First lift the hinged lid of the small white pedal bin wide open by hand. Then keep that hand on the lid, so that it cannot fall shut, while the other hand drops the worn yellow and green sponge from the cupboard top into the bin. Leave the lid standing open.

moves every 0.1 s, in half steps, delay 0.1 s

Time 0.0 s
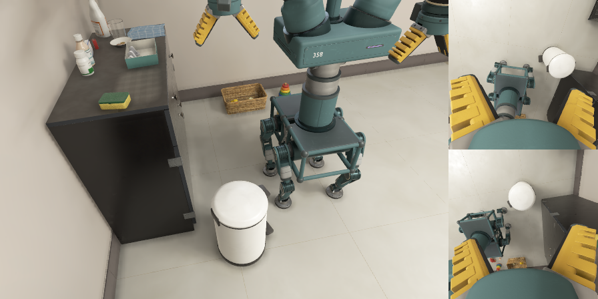C542 R497561411500600500402500483087e512478487 L608576404500600500402500483087e642486469

hold
R500504500 L500504500
R500516500e500516500 L500516500e500516500
R500532500e500532500 L500532500e500532500
R500546500e500544500 L500546500e500544500
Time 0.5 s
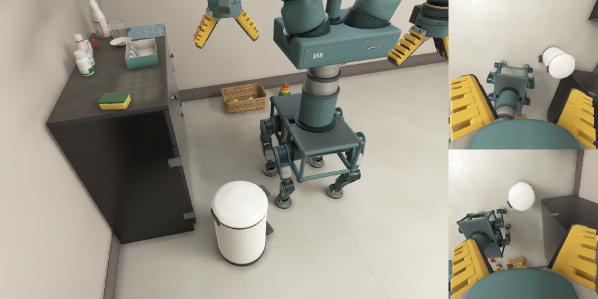C542 R497564411500600500402500483087e512479487 L608578404500600500402500483087e642487469

R500554500e499546498 L500554500e499548498
R500552500e499546498 L500550500e499546498
R500546500e498544499 L500544500e500544500
R500542500e500542500 L500542500e500542500
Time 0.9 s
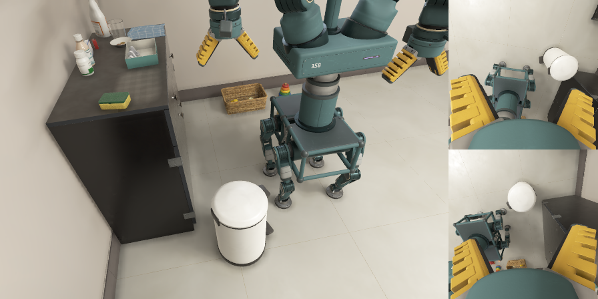C542 R497575411500600500402500483087e512489486 L608589404500600500402500483087e642497469

R500540500e500542500 L500542500e500542500
R500540500e500540500 L500540500e500542500
R500540500e500542500 L500540500e500542500
R500540500e500542500 L500540500e500542500
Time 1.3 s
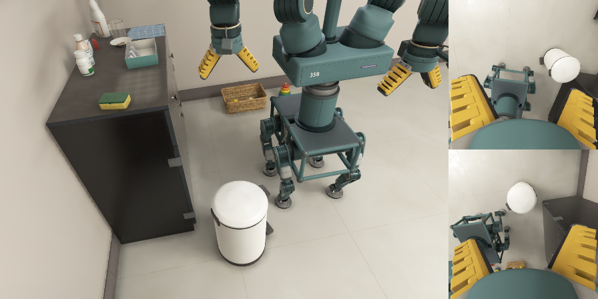C542 R497583411500600500402500483087e512498486 L608598404500600500402500483087e642506469

R500536500e501540502 L500536500e501540502
R500524500e503534505 L500524500e503532505
hold
hold
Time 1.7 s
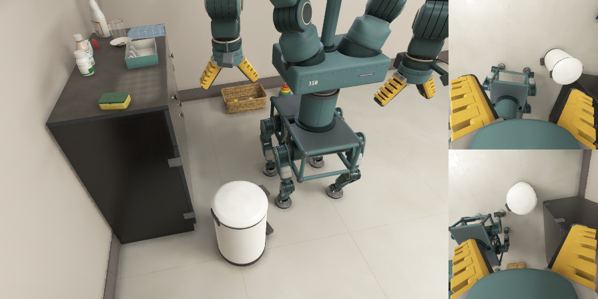C542 R497590411500600500402500483087e512506487 L608605404500600500402500483087e643514469

hold
hold
hold
R488502507502508499500
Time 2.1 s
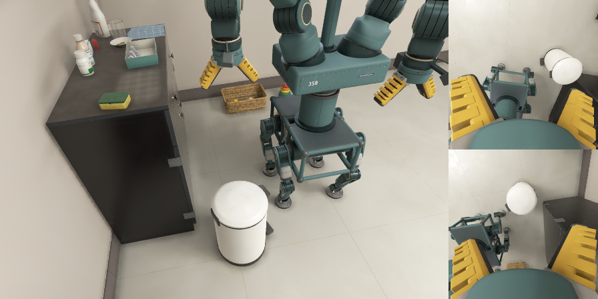C542 R497589411500600500402500483087e512507487 L608604404500600500402500483087e643514469

R472504517502516499500
R453508527504526499500
R444508532505532497500
R439508535505536497500
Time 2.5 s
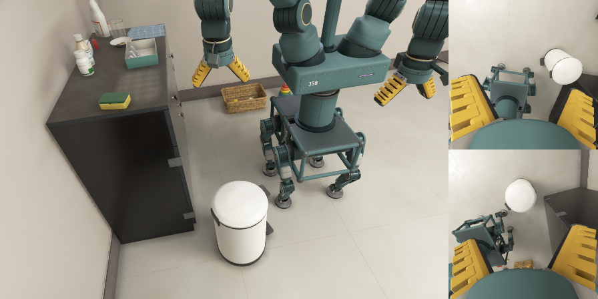C542 R490590415501600502400501496087e512507488 L608604404500600500402500483087e643514469

R434508538505538497500
R436508536505538497500
R434508538505538497500
R436510536505536497500
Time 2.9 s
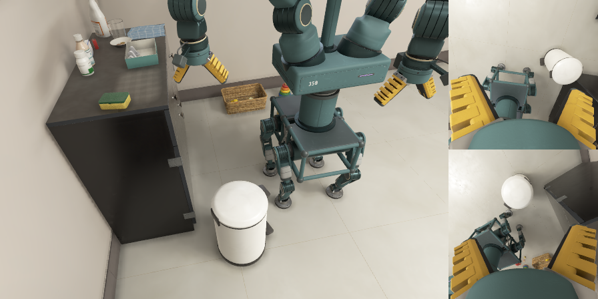C542 R476592423505600505403503524087e509508489 L608604404500600500402500483087e643514469

R434510538504538499500
R434508538504538499500
R434508538502538499500
R431510539502538499500
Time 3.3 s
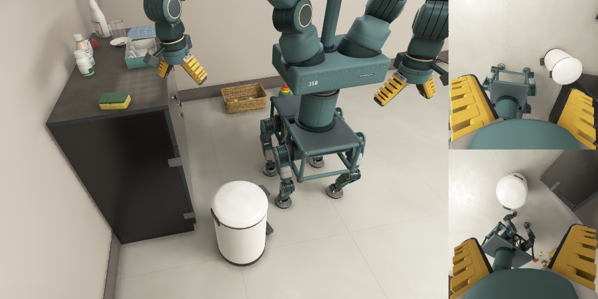C542 R462594431508599506413504550087e506510489 L608604404500600500402500483087e643514469

R431510539502538499500
R431508541504538501500
R431510541502538501500
R427510540501538502500
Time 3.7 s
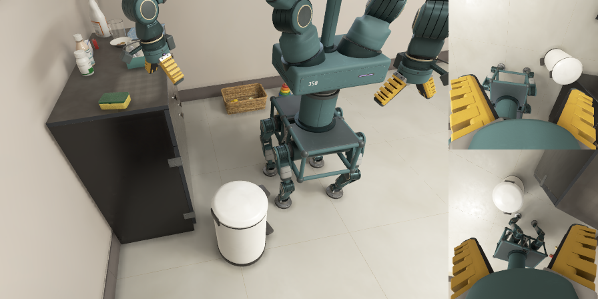C542 R448596439510599506430503572087e501514489 L608604404500600500402500483087e643514469

R424510542501538502500
R426510542501538502500
R426510544501538502500
R424510543501538504500
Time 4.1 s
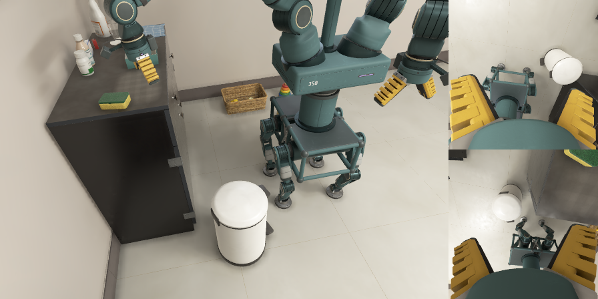C542 R432598448510599504453501588087e495519488 L608604404500600500402500483087e643514469

R421510545500538506500
R416512548500538508500
R417512546498536508500
R419510546500534508500
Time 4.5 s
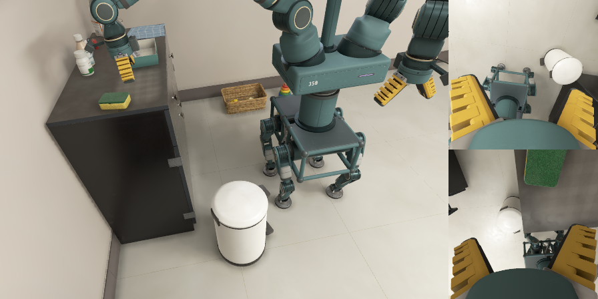C542 R415600458507600502480500598087e487527488 L608604404500600500402500483087e643514469

R424510543499532510500
R438508537499526510500
R461506522498516506500
R478502513499510504500 L500500500
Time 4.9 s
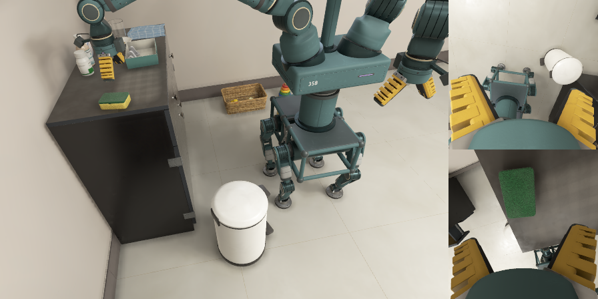C542 R400602466501600500500500600087e480537490 L608604404500600500402500483087e643514469

hold
hold
hold
R492514498
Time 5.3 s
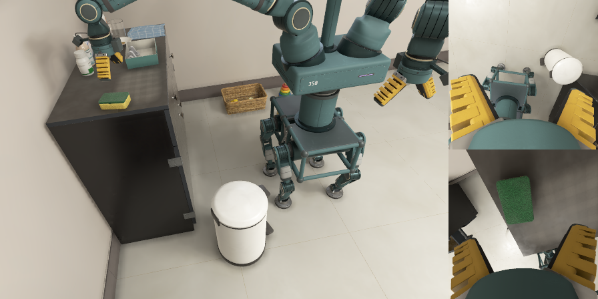C542 R399602467500600500503500600087e479539490 L608604404500600500401500483087e643514469

R481532495
R467554491
R461564489
R467570491500502500500
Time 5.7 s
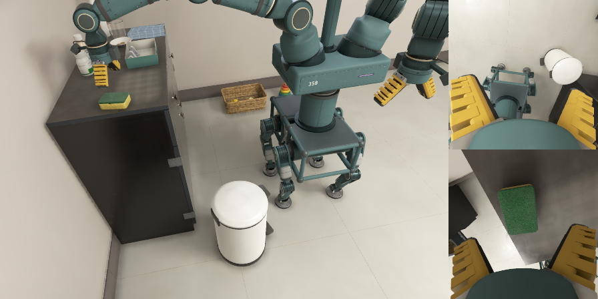C542 R394610465500600500503500600087e475546489 L608604404500600500402500483087e643514469

R475566493
R486558496
R494552498
R498544499
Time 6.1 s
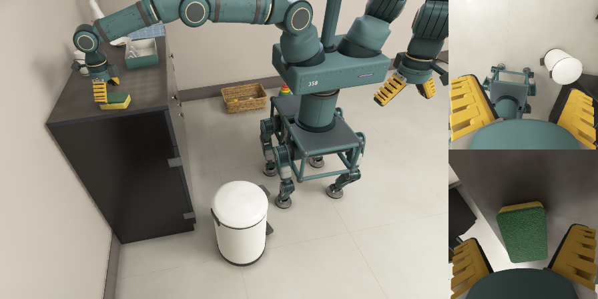C542 R389623464501600500504500600087e470563488 L608604404500600500402500483087e643514469

R498534499
R500520500
hold
hold
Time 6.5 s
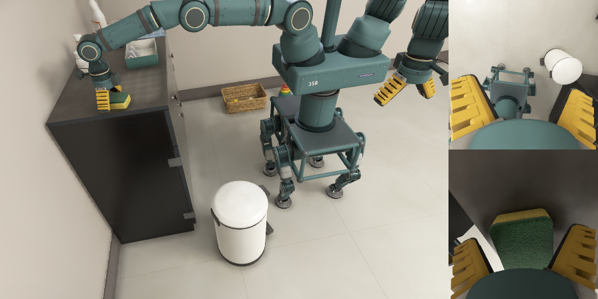C542 R389629464500600500504500600087e469567488 L608604404500600500402500483087e643514469

R500498500500500500460
R500500500500500500460
R500500500500500500460
hold
hold
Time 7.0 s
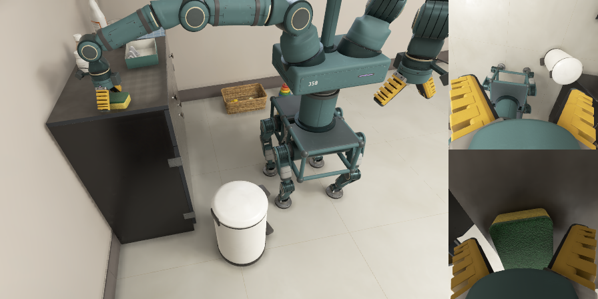C542 R389629464500600500504500600087e469566488 L608604404500600500402500483087e643514469

R500500500500500500461
hold
hold
hold
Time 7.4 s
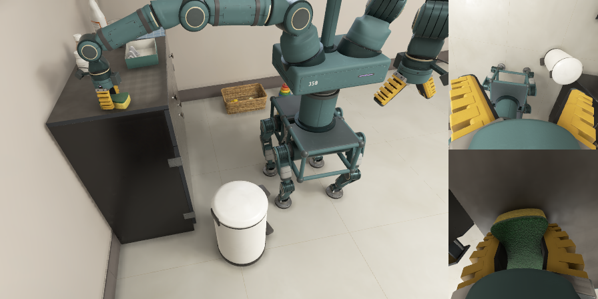C542 R389629464500600500504500600038e469566488 L608604404500600500402500483087e643514469

hold
R499478502500500500494 L493506502499504504471
R502450501 L486512506496508505500
R512418495499498498500 L478522513495514509500
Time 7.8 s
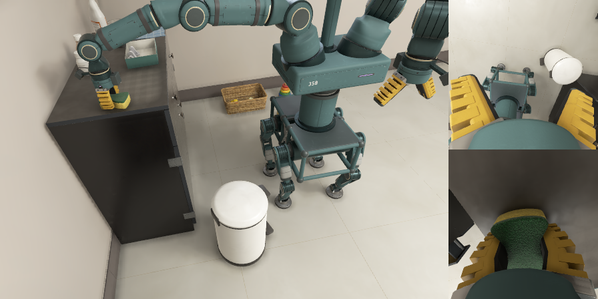C542 R389628464500600500504500600037e469566488 L607605404499600500401499484087e643515469

R529410485498498493500 L473528515492518512500
R557424472497496489500 L466534518491520516500
R586454459495496486500e542396499 L462536519491520518500
R602482453494494484500 L459538520492520521500
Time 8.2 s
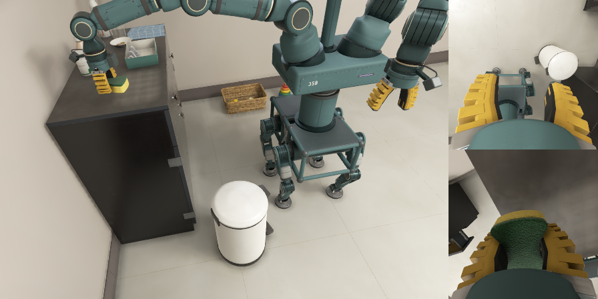C542 R395611461504600498503502600037e473552487 L601610407490599495401490496059e644515469

R606498452494494484500 L459538520492518521500
R608508453494494484500 L459538520492518521500
R606512454496496484500 L461538521492518523500
R608518455496496484500 L459540522491516525500
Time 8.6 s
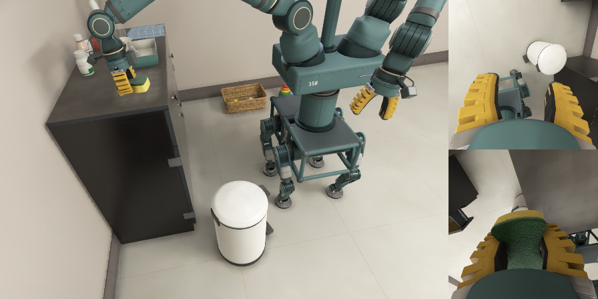C542 R417609452515599494499506600037e483534487 L593618412475597492403476510059e647518466

R607520457494496486500 L459538520491514525500
R607524459494494486500 L459540522493512525500
R606526461494494484500 L459540522493510527500
R606530461494494484500 L459540520495508528500
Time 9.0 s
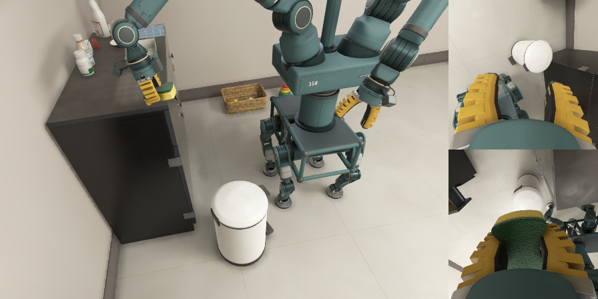C542 R440614443525596491496510599037e490525486 L584627416458590490411461523059e651524460

R606534463494496484500 L459538520495508528500
R603538466495496486500 L461538521494504529500
R604542468495496486500 L461538522496502530500
R602544468494494486500e498506491 L461538521498500531500
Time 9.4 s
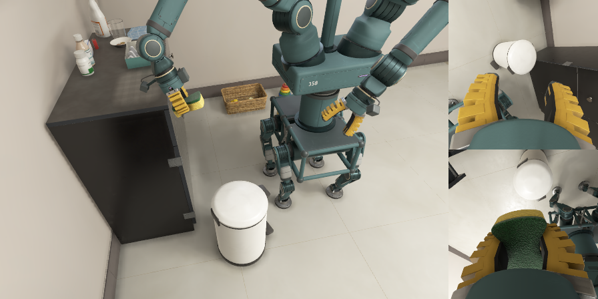C542 R463621435536593489494514599037e493522485 L575635420440579489422445529059e658537453

R602546470494494486500 L462536519498498529500
R599550473494496484500 L462536519498496529500
R598552475494496484500 L462536519498494529500
R599558477494494486500 L461538521500490529500
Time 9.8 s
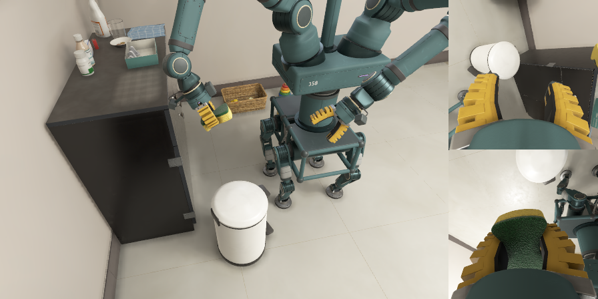C542 R484631429546588487492519598037e493524482 L567643424425565487434431529059e665555446

R597558479495494486500 L464536519499488527500
R597562479495496486500 L466532518499488525500
R595566480494496486500 L471528515501490521500
R594568484494496486500 L478520511500492515500
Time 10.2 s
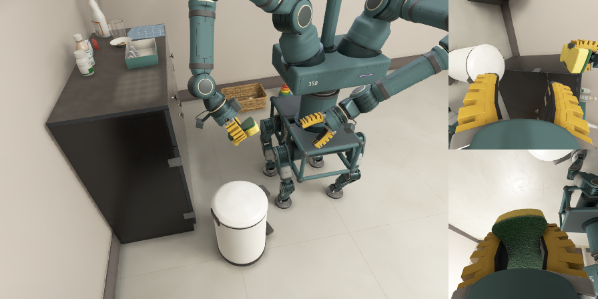C542 R505643424555582486490523597037e490532475 L559650428415550480447419525059e668576442

R589568487494496486500 L486512506499494510500
R586568488494496486500 L493506502
R580564489495496486500
R563550490496496491500
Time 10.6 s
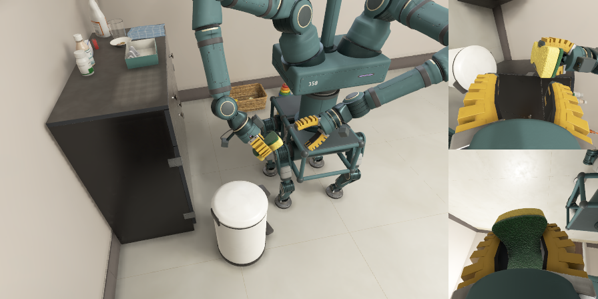C542 R524658421564575484490528595037e485547468 L556653430413543476452415523059e669586442

R541534495498498493500
R521518498
R506506500498500499500
hold
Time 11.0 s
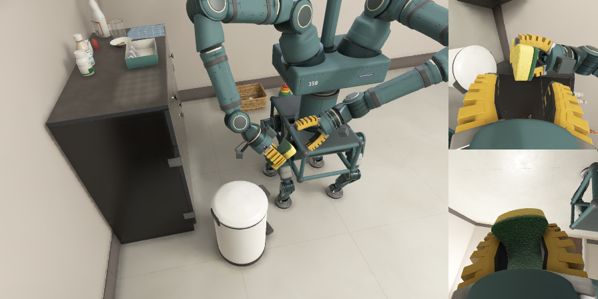C542 R534666419568571484490531595037e484557464 L556653430413543476452415523059e669586442

hold
L488506491
L474512481
L459518474
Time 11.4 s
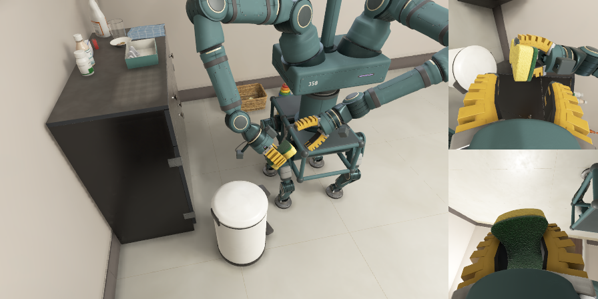C542 R534666419568571484490531594037e483557464 L555654429413543476452415523059e668586442

L454522473
L454522479
L459520485
L466516489
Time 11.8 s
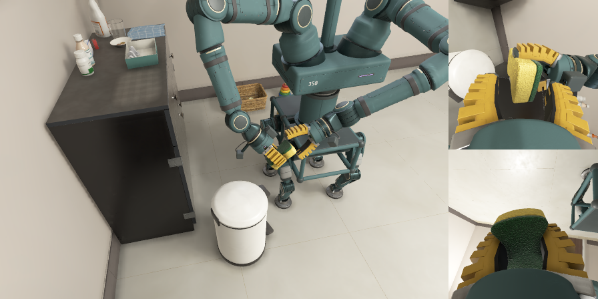C542 R534666419568571484490531594037e483557464 L546658424413543477452415523059e659592441

L473512493
L485506496
hold
hold
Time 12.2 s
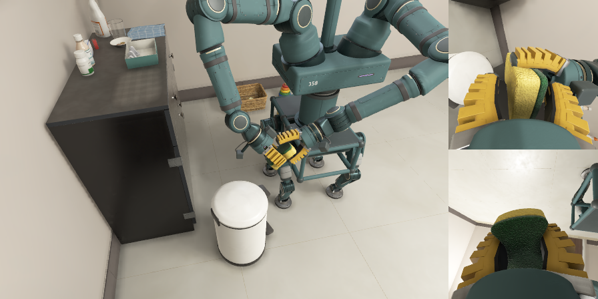C542 R534666419568571484490531594037e483557464 L540661422413543477452415523059e654595440

L500500500500500500460
L500500500500500500460
L500500500500500500460
hold
L500500500500500500463
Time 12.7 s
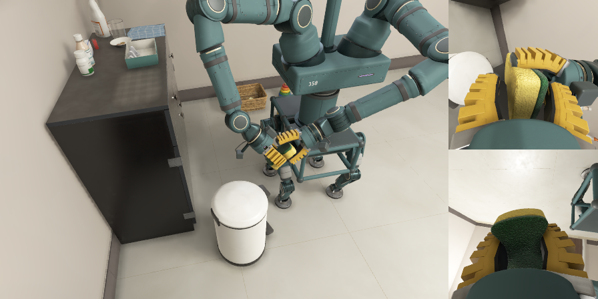C542 R534666419568571484490531594037e483557464 L540661422413543476452415523050e654595440

hold
hold
hold
hold
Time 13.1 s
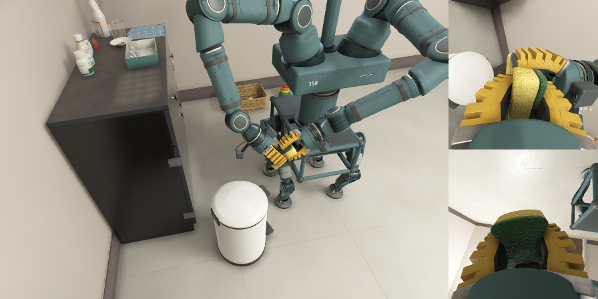C542 R534666420568571484490531594037e483557464 L540661422413543476452415523020e654595440

L502500501500500500494
hold
hold
hold
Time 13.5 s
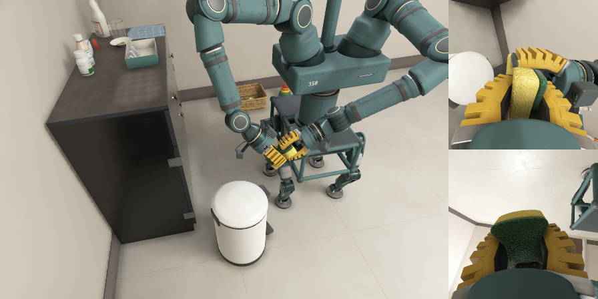C542 R534666420568571484490531594037e483557464 L540661422413543476452415523018e654595440

R500500500500500500540
R500500500500500500540
R500500500500500500540
R500502500500500500540
R500502500500500500540
R500500500500500500524
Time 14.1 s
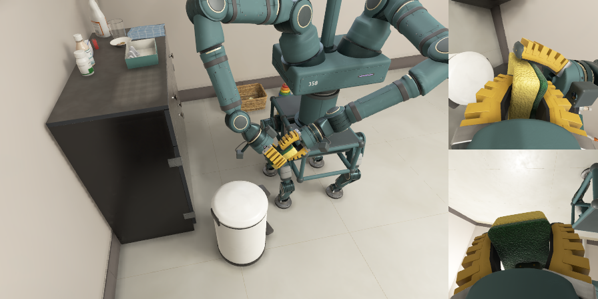C542 R534666420568571484490531594074e483557464 L540661422413543476452415523018e654595440

hold
hold
hold
hold
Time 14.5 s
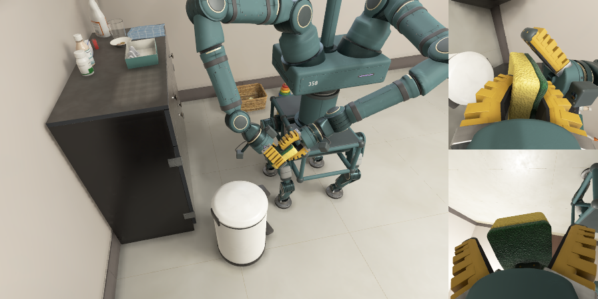C542 R534666420568571484490531594087e483557464 L540661422413543476452415523018e654595440

R488504497e495506505
R471508494
R448518494496502501500
R426528498489504503500
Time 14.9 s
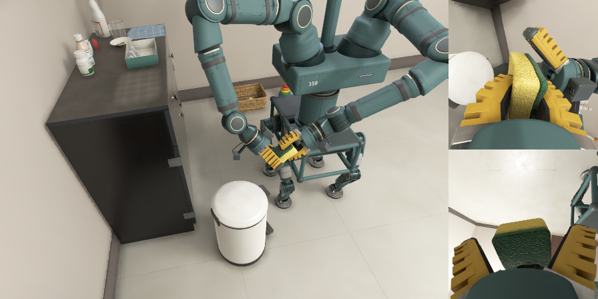C542 R530667419568571484490532594087e483558465 L540661422413543476452415523018e654595440

R426542519481506507500
R446554547476508510500
R472562571472508511500
R484566581472508511500
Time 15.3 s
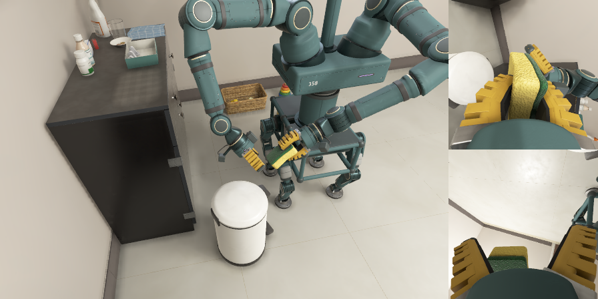C542 R517677425563572471492544589087e474566475 L540661422413543476452415523018e654595440

R490568582472510511460
R493568579470510511460
R495566578470510511460
R497572580472510511500
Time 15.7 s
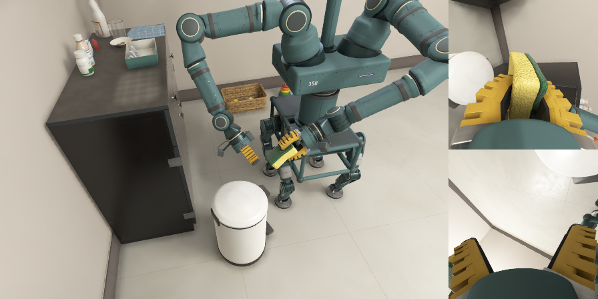C542 R515691442555568452493561579087e464586503 L540661422413543477452415523018e654595440

R500572577472510511500
R501574573473508509465
R504576569473508509500
R506580568472510511500
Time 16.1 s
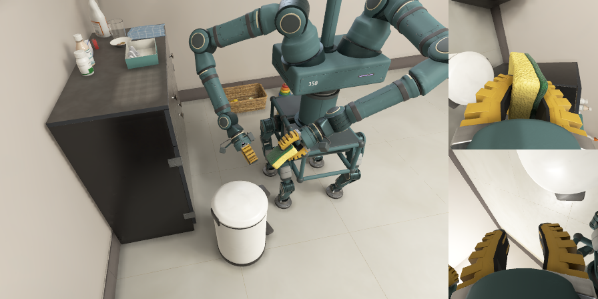C542 R515706458547560435493576565042e470610537 L540661422413543477452415523018e654595440

R511574559475508510500e585586590
R512566547479506509500e557560542
R513560537481506507500e535544509
R516562533481508507500e534546499
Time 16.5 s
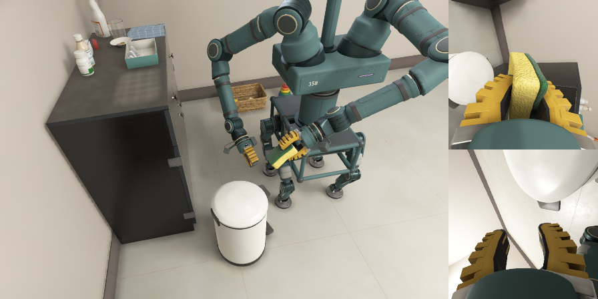C542 R517721469539550423491586551042e486628555 L540661422413543476452415523018e654595440

R522572533479508509500e545560496
R524570527479506509500e548562490
R522554518483504508500e537550485
R514534508490504506500e523530485
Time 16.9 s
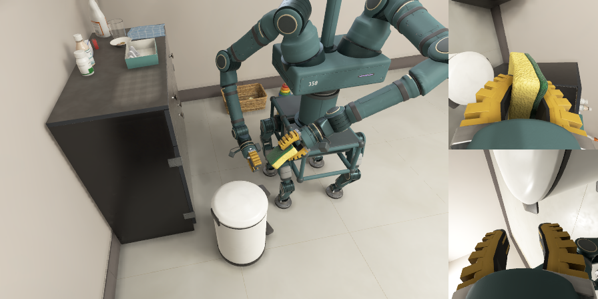C542 R522735475533540414489592538042e495639554 L540661422413543476452415523018e654595440

R508516502e508514492
Re501504498
hold
hold
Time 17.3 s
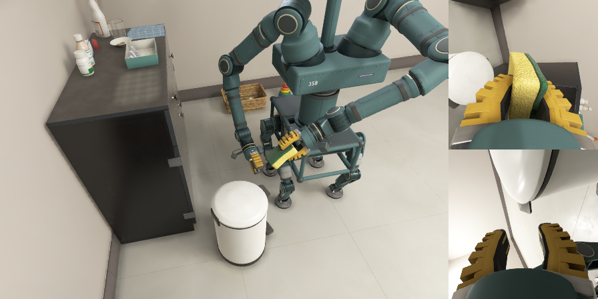C542 R523739476531538413487593536042e498643552 L540661422413543476452415523018e654595440

R504510485
R509524467e499522458
R516534450e497530435
R518536443e498532425
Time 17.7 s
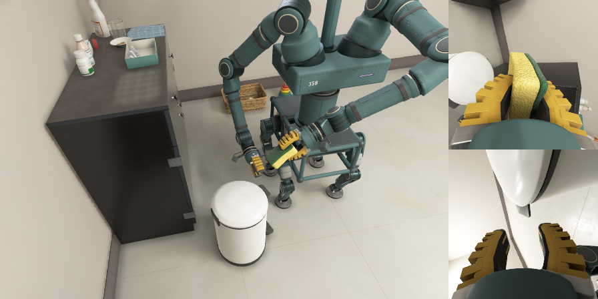C542 R524742471531538413488593535042e498646549 L540661422413543476452415523018e654595440

R519530447e501528434
R514522456e503522445
R512516464e502516455
R510514472e500512461
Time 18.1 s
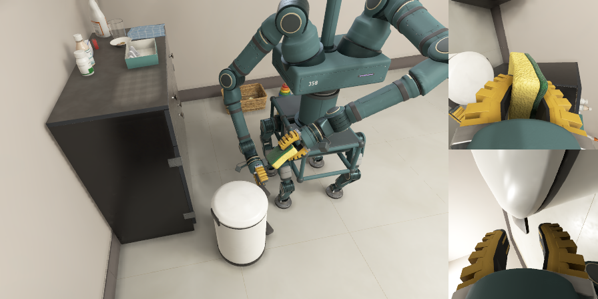C542 R528748461531537413488593535042e498651535 L540661422413543476452415523018e654595440

R506508485e498506477
R502502494
hold
R500500500498500499460
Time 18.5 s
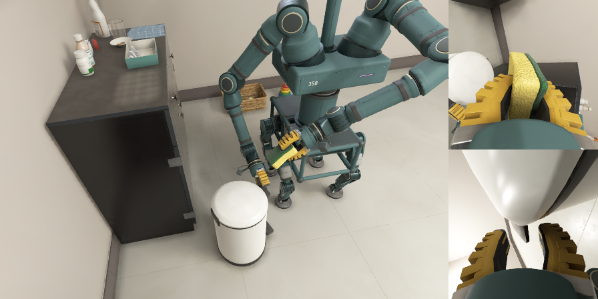C542 R529749458531538413487593536042e498653529 L540661422413543476452415523018e654595440

R500500500498500499460
R500500500500500500460
hold
R500500500500500500460
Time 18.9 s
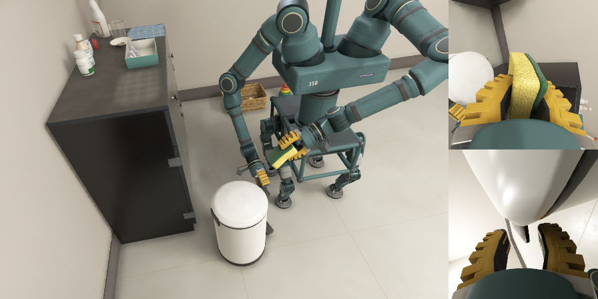C542 R529749458531537413488593535033e498653529 L540661422413543476452415523018e654595440

hold
hold
hold
hold
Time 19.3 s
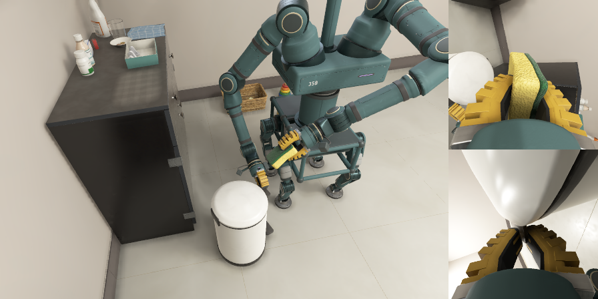C542 R529749458531537412488593535005e498653529 L540661422413543476452415523018e654595440

hold
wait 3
R501482498502500492500e483486495
R499462498500500484500e464472488
R495442496499502475500e454462487
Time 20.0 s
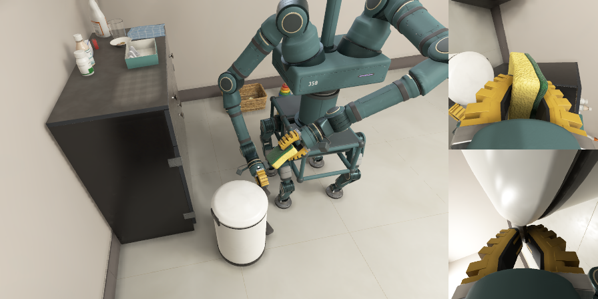C542 R529747458532536412491593535005e497652529 L540661422413543476452415523018e654595440

R491430494498502468500e453456491
R486420490500502463500
R481418486498504460500
R475418485498506462500
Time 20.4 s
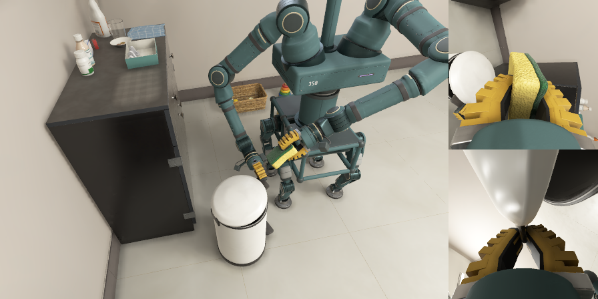C542 R526732457538527412514593535004e487643527 L540661422413543476452415523018e654595440

R472420482498508462500
R466422480498508460500
R461422477498510460500
R455426473500512461500
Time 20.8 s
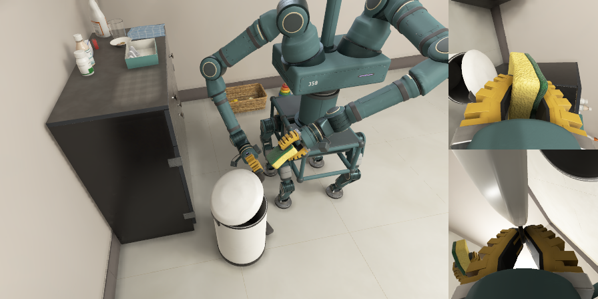C542 R520715454539516409541585533003e479633526 L540661422413543476452415523018e654595440

R452430472500512461500 L498502501
R448434469500514463500 L495516505495504495500
R444440468501514465500 L491532510491506489500
R441444467504516464500 L485552517482510483500
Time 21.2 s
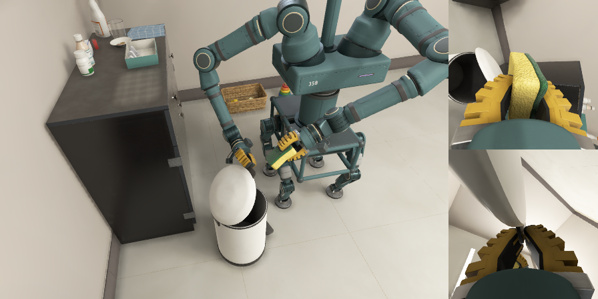C542 R510701448533507406566570529003e474623525 L539663423413544477451417526018e653595440

R437448464506516464500 L480566521477514477500
R435456464506518464500 L472572526476516475500
R433460463505518466500 L468572525476516475500
R430464460507520467500 L466574526474516474500
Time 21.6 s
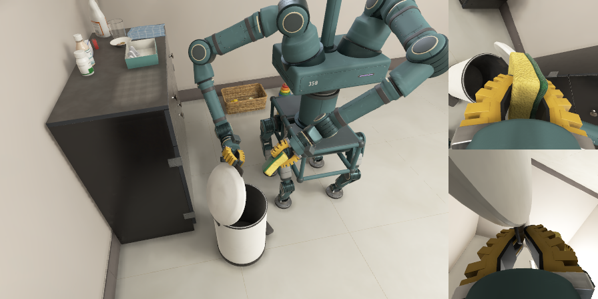C542 R497691441523504403584549522003e470615524 L535676427419554478442431543018e639593440

R428470460509520467500 L462572525474516474500
R430478460511520468500 L460570524474516472500
R431482463510520470500 L456566523474516472500
R437488466509518474500 L452564524474516474500
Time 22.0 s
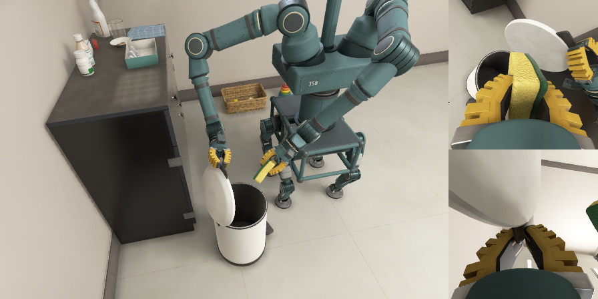C542 R482685433511507401596526513004e467608522 L526692432427564476438452562018e616593444

R446494471510516480500 L450562524474514474500
R455498475509514482500 L448560523474514474500
R460500479508514486500 L442558522474516472500
R467500483508512488500 L443552520476516475500
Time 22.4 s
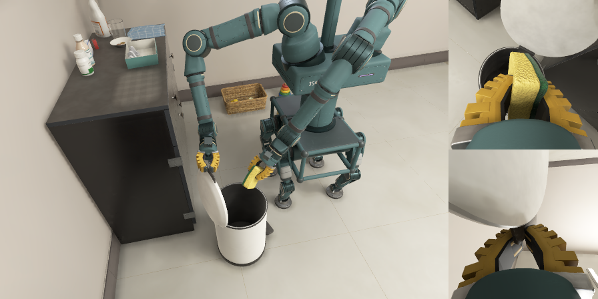C542 R471683427503512401599510505006e466604518 L515705437437572471439477576018e591596456

R474502489505510491500 L445546518477514477500
R483502493 L456534515482510481500
L468522510487506486500
R499500502502504501500 L484510506
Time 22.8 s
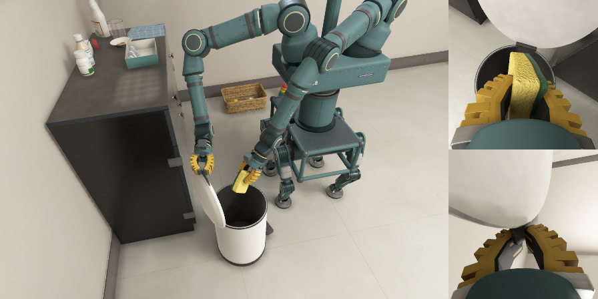C542 R467683424500515401600504501006e466603516 L505713440445576466445497583018e573604476

L495504503
L500500500500500500500
hold
L500500500500500500540
L500500500500500500540
L500500500500500500540
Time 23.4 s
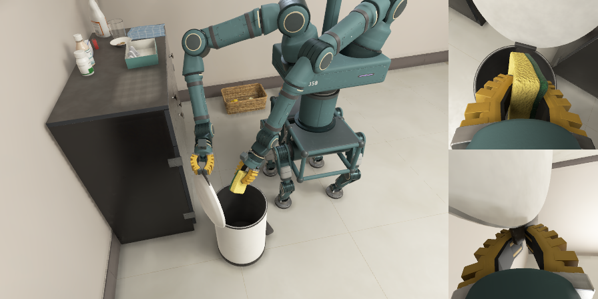C542 R467683424500515401600504500006e466603516 L503714441446577465445500584018e571606480

L500500500500500500540
L500500500500500500540
L500500500500500500539
hold
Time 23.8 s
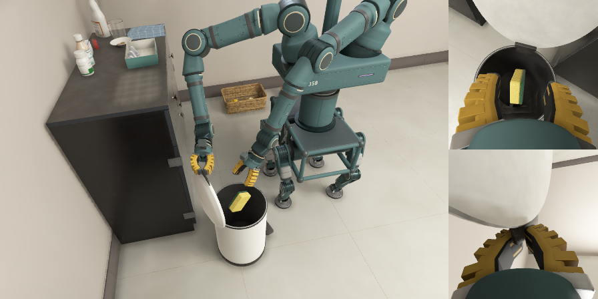C542 R467683424500515401600504500006e466603516 L503714441446577465445500584058e571606480

hold
hold
hold
hold
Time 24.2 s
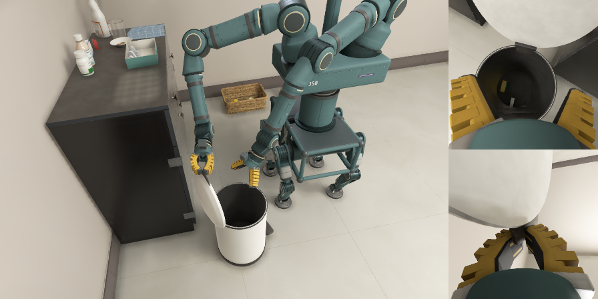C542 R467683424500515401600504500006e466603516 L503714441446577465445500584087e571606480

hold
hold
hold
hold
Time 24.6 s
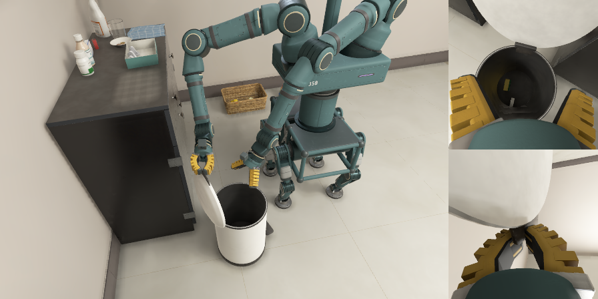C542 R467683424500515401600504500006e466603516 L503714441446577465445500584087e571606480

hold
hold
hold
hold
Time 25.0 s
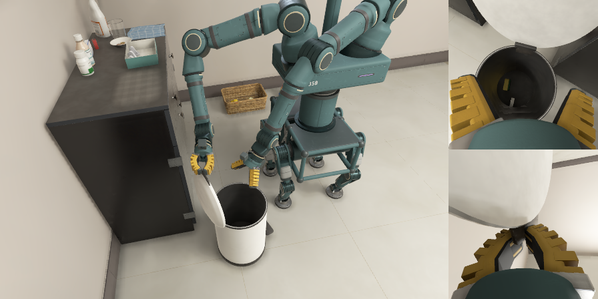C542 R467683424500515401600504500006e466603516 L503714441446577465445500584087e571606480

R500502500500502500536
hold
hold
R500500500
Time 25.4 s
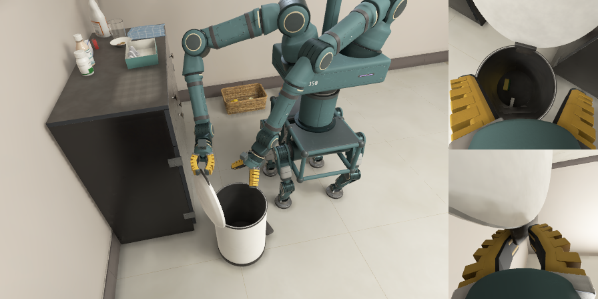C542 R467683425500515401600504500029e466603516 L503714441446577465445500584087e571606480

hold
hold
L502500501
R501496513 L509492505
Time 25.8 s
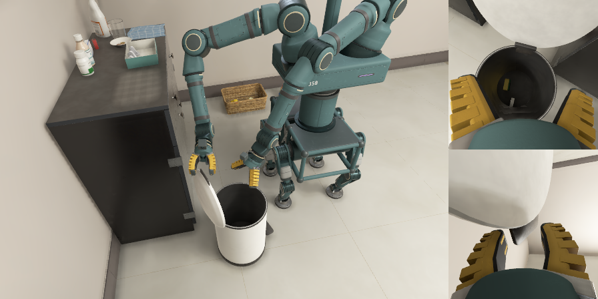C542 R467683425499515401600504500047e466603517 L503714441446577465445500584087e571606480

R500488529500500500540 L518482509
R502478546 L533470517
R506470555 L545458525
R510456561e498452553 L554450529
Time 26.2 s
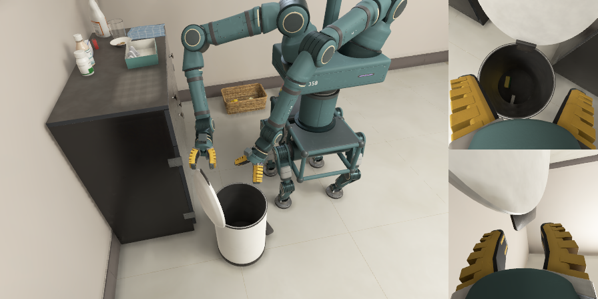C542 R467680431499515401600504499047e465600521 L509709444446577465445500584087e570599478

R519442559e500442554 L558446530
R524432556e501430548 L558448530
R526432549e498420522 L550452528
R521444539e499426496 L539464523
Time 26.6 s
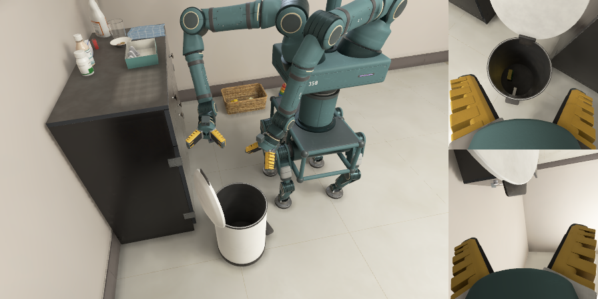C542 R471668444499516401600504499087e465588531 L521698450446577465445500584087e571582474

R514460525e498442477 L527474516
R506480514e499468481 L516488509
R503490505
hold
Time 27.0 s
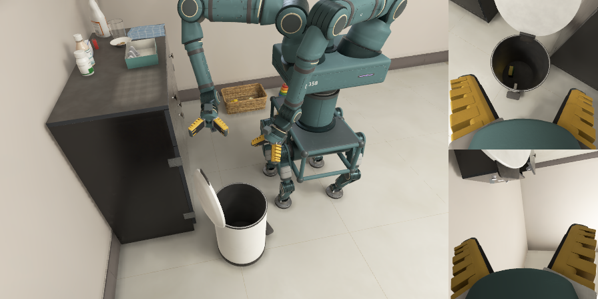C542 R474660449499516401600504499087e465575529 L526693453446577465445500584087e573574473

hold
L500500500
hold
hold
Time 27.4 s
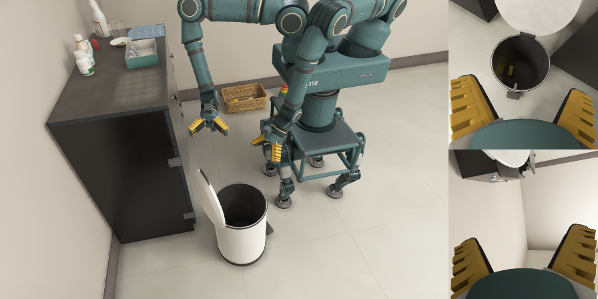C542 R474660449499515401600504500087e465575529 L526694453446577465445500584087e573574473

hold
hold
hold
hold
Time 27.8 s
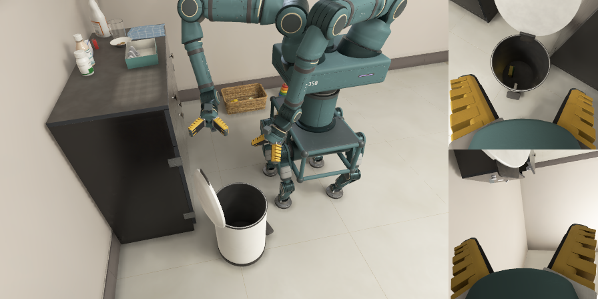C542 R474660449499515401600504500087e465575529 L526694453446577465445500584087e573574473

done
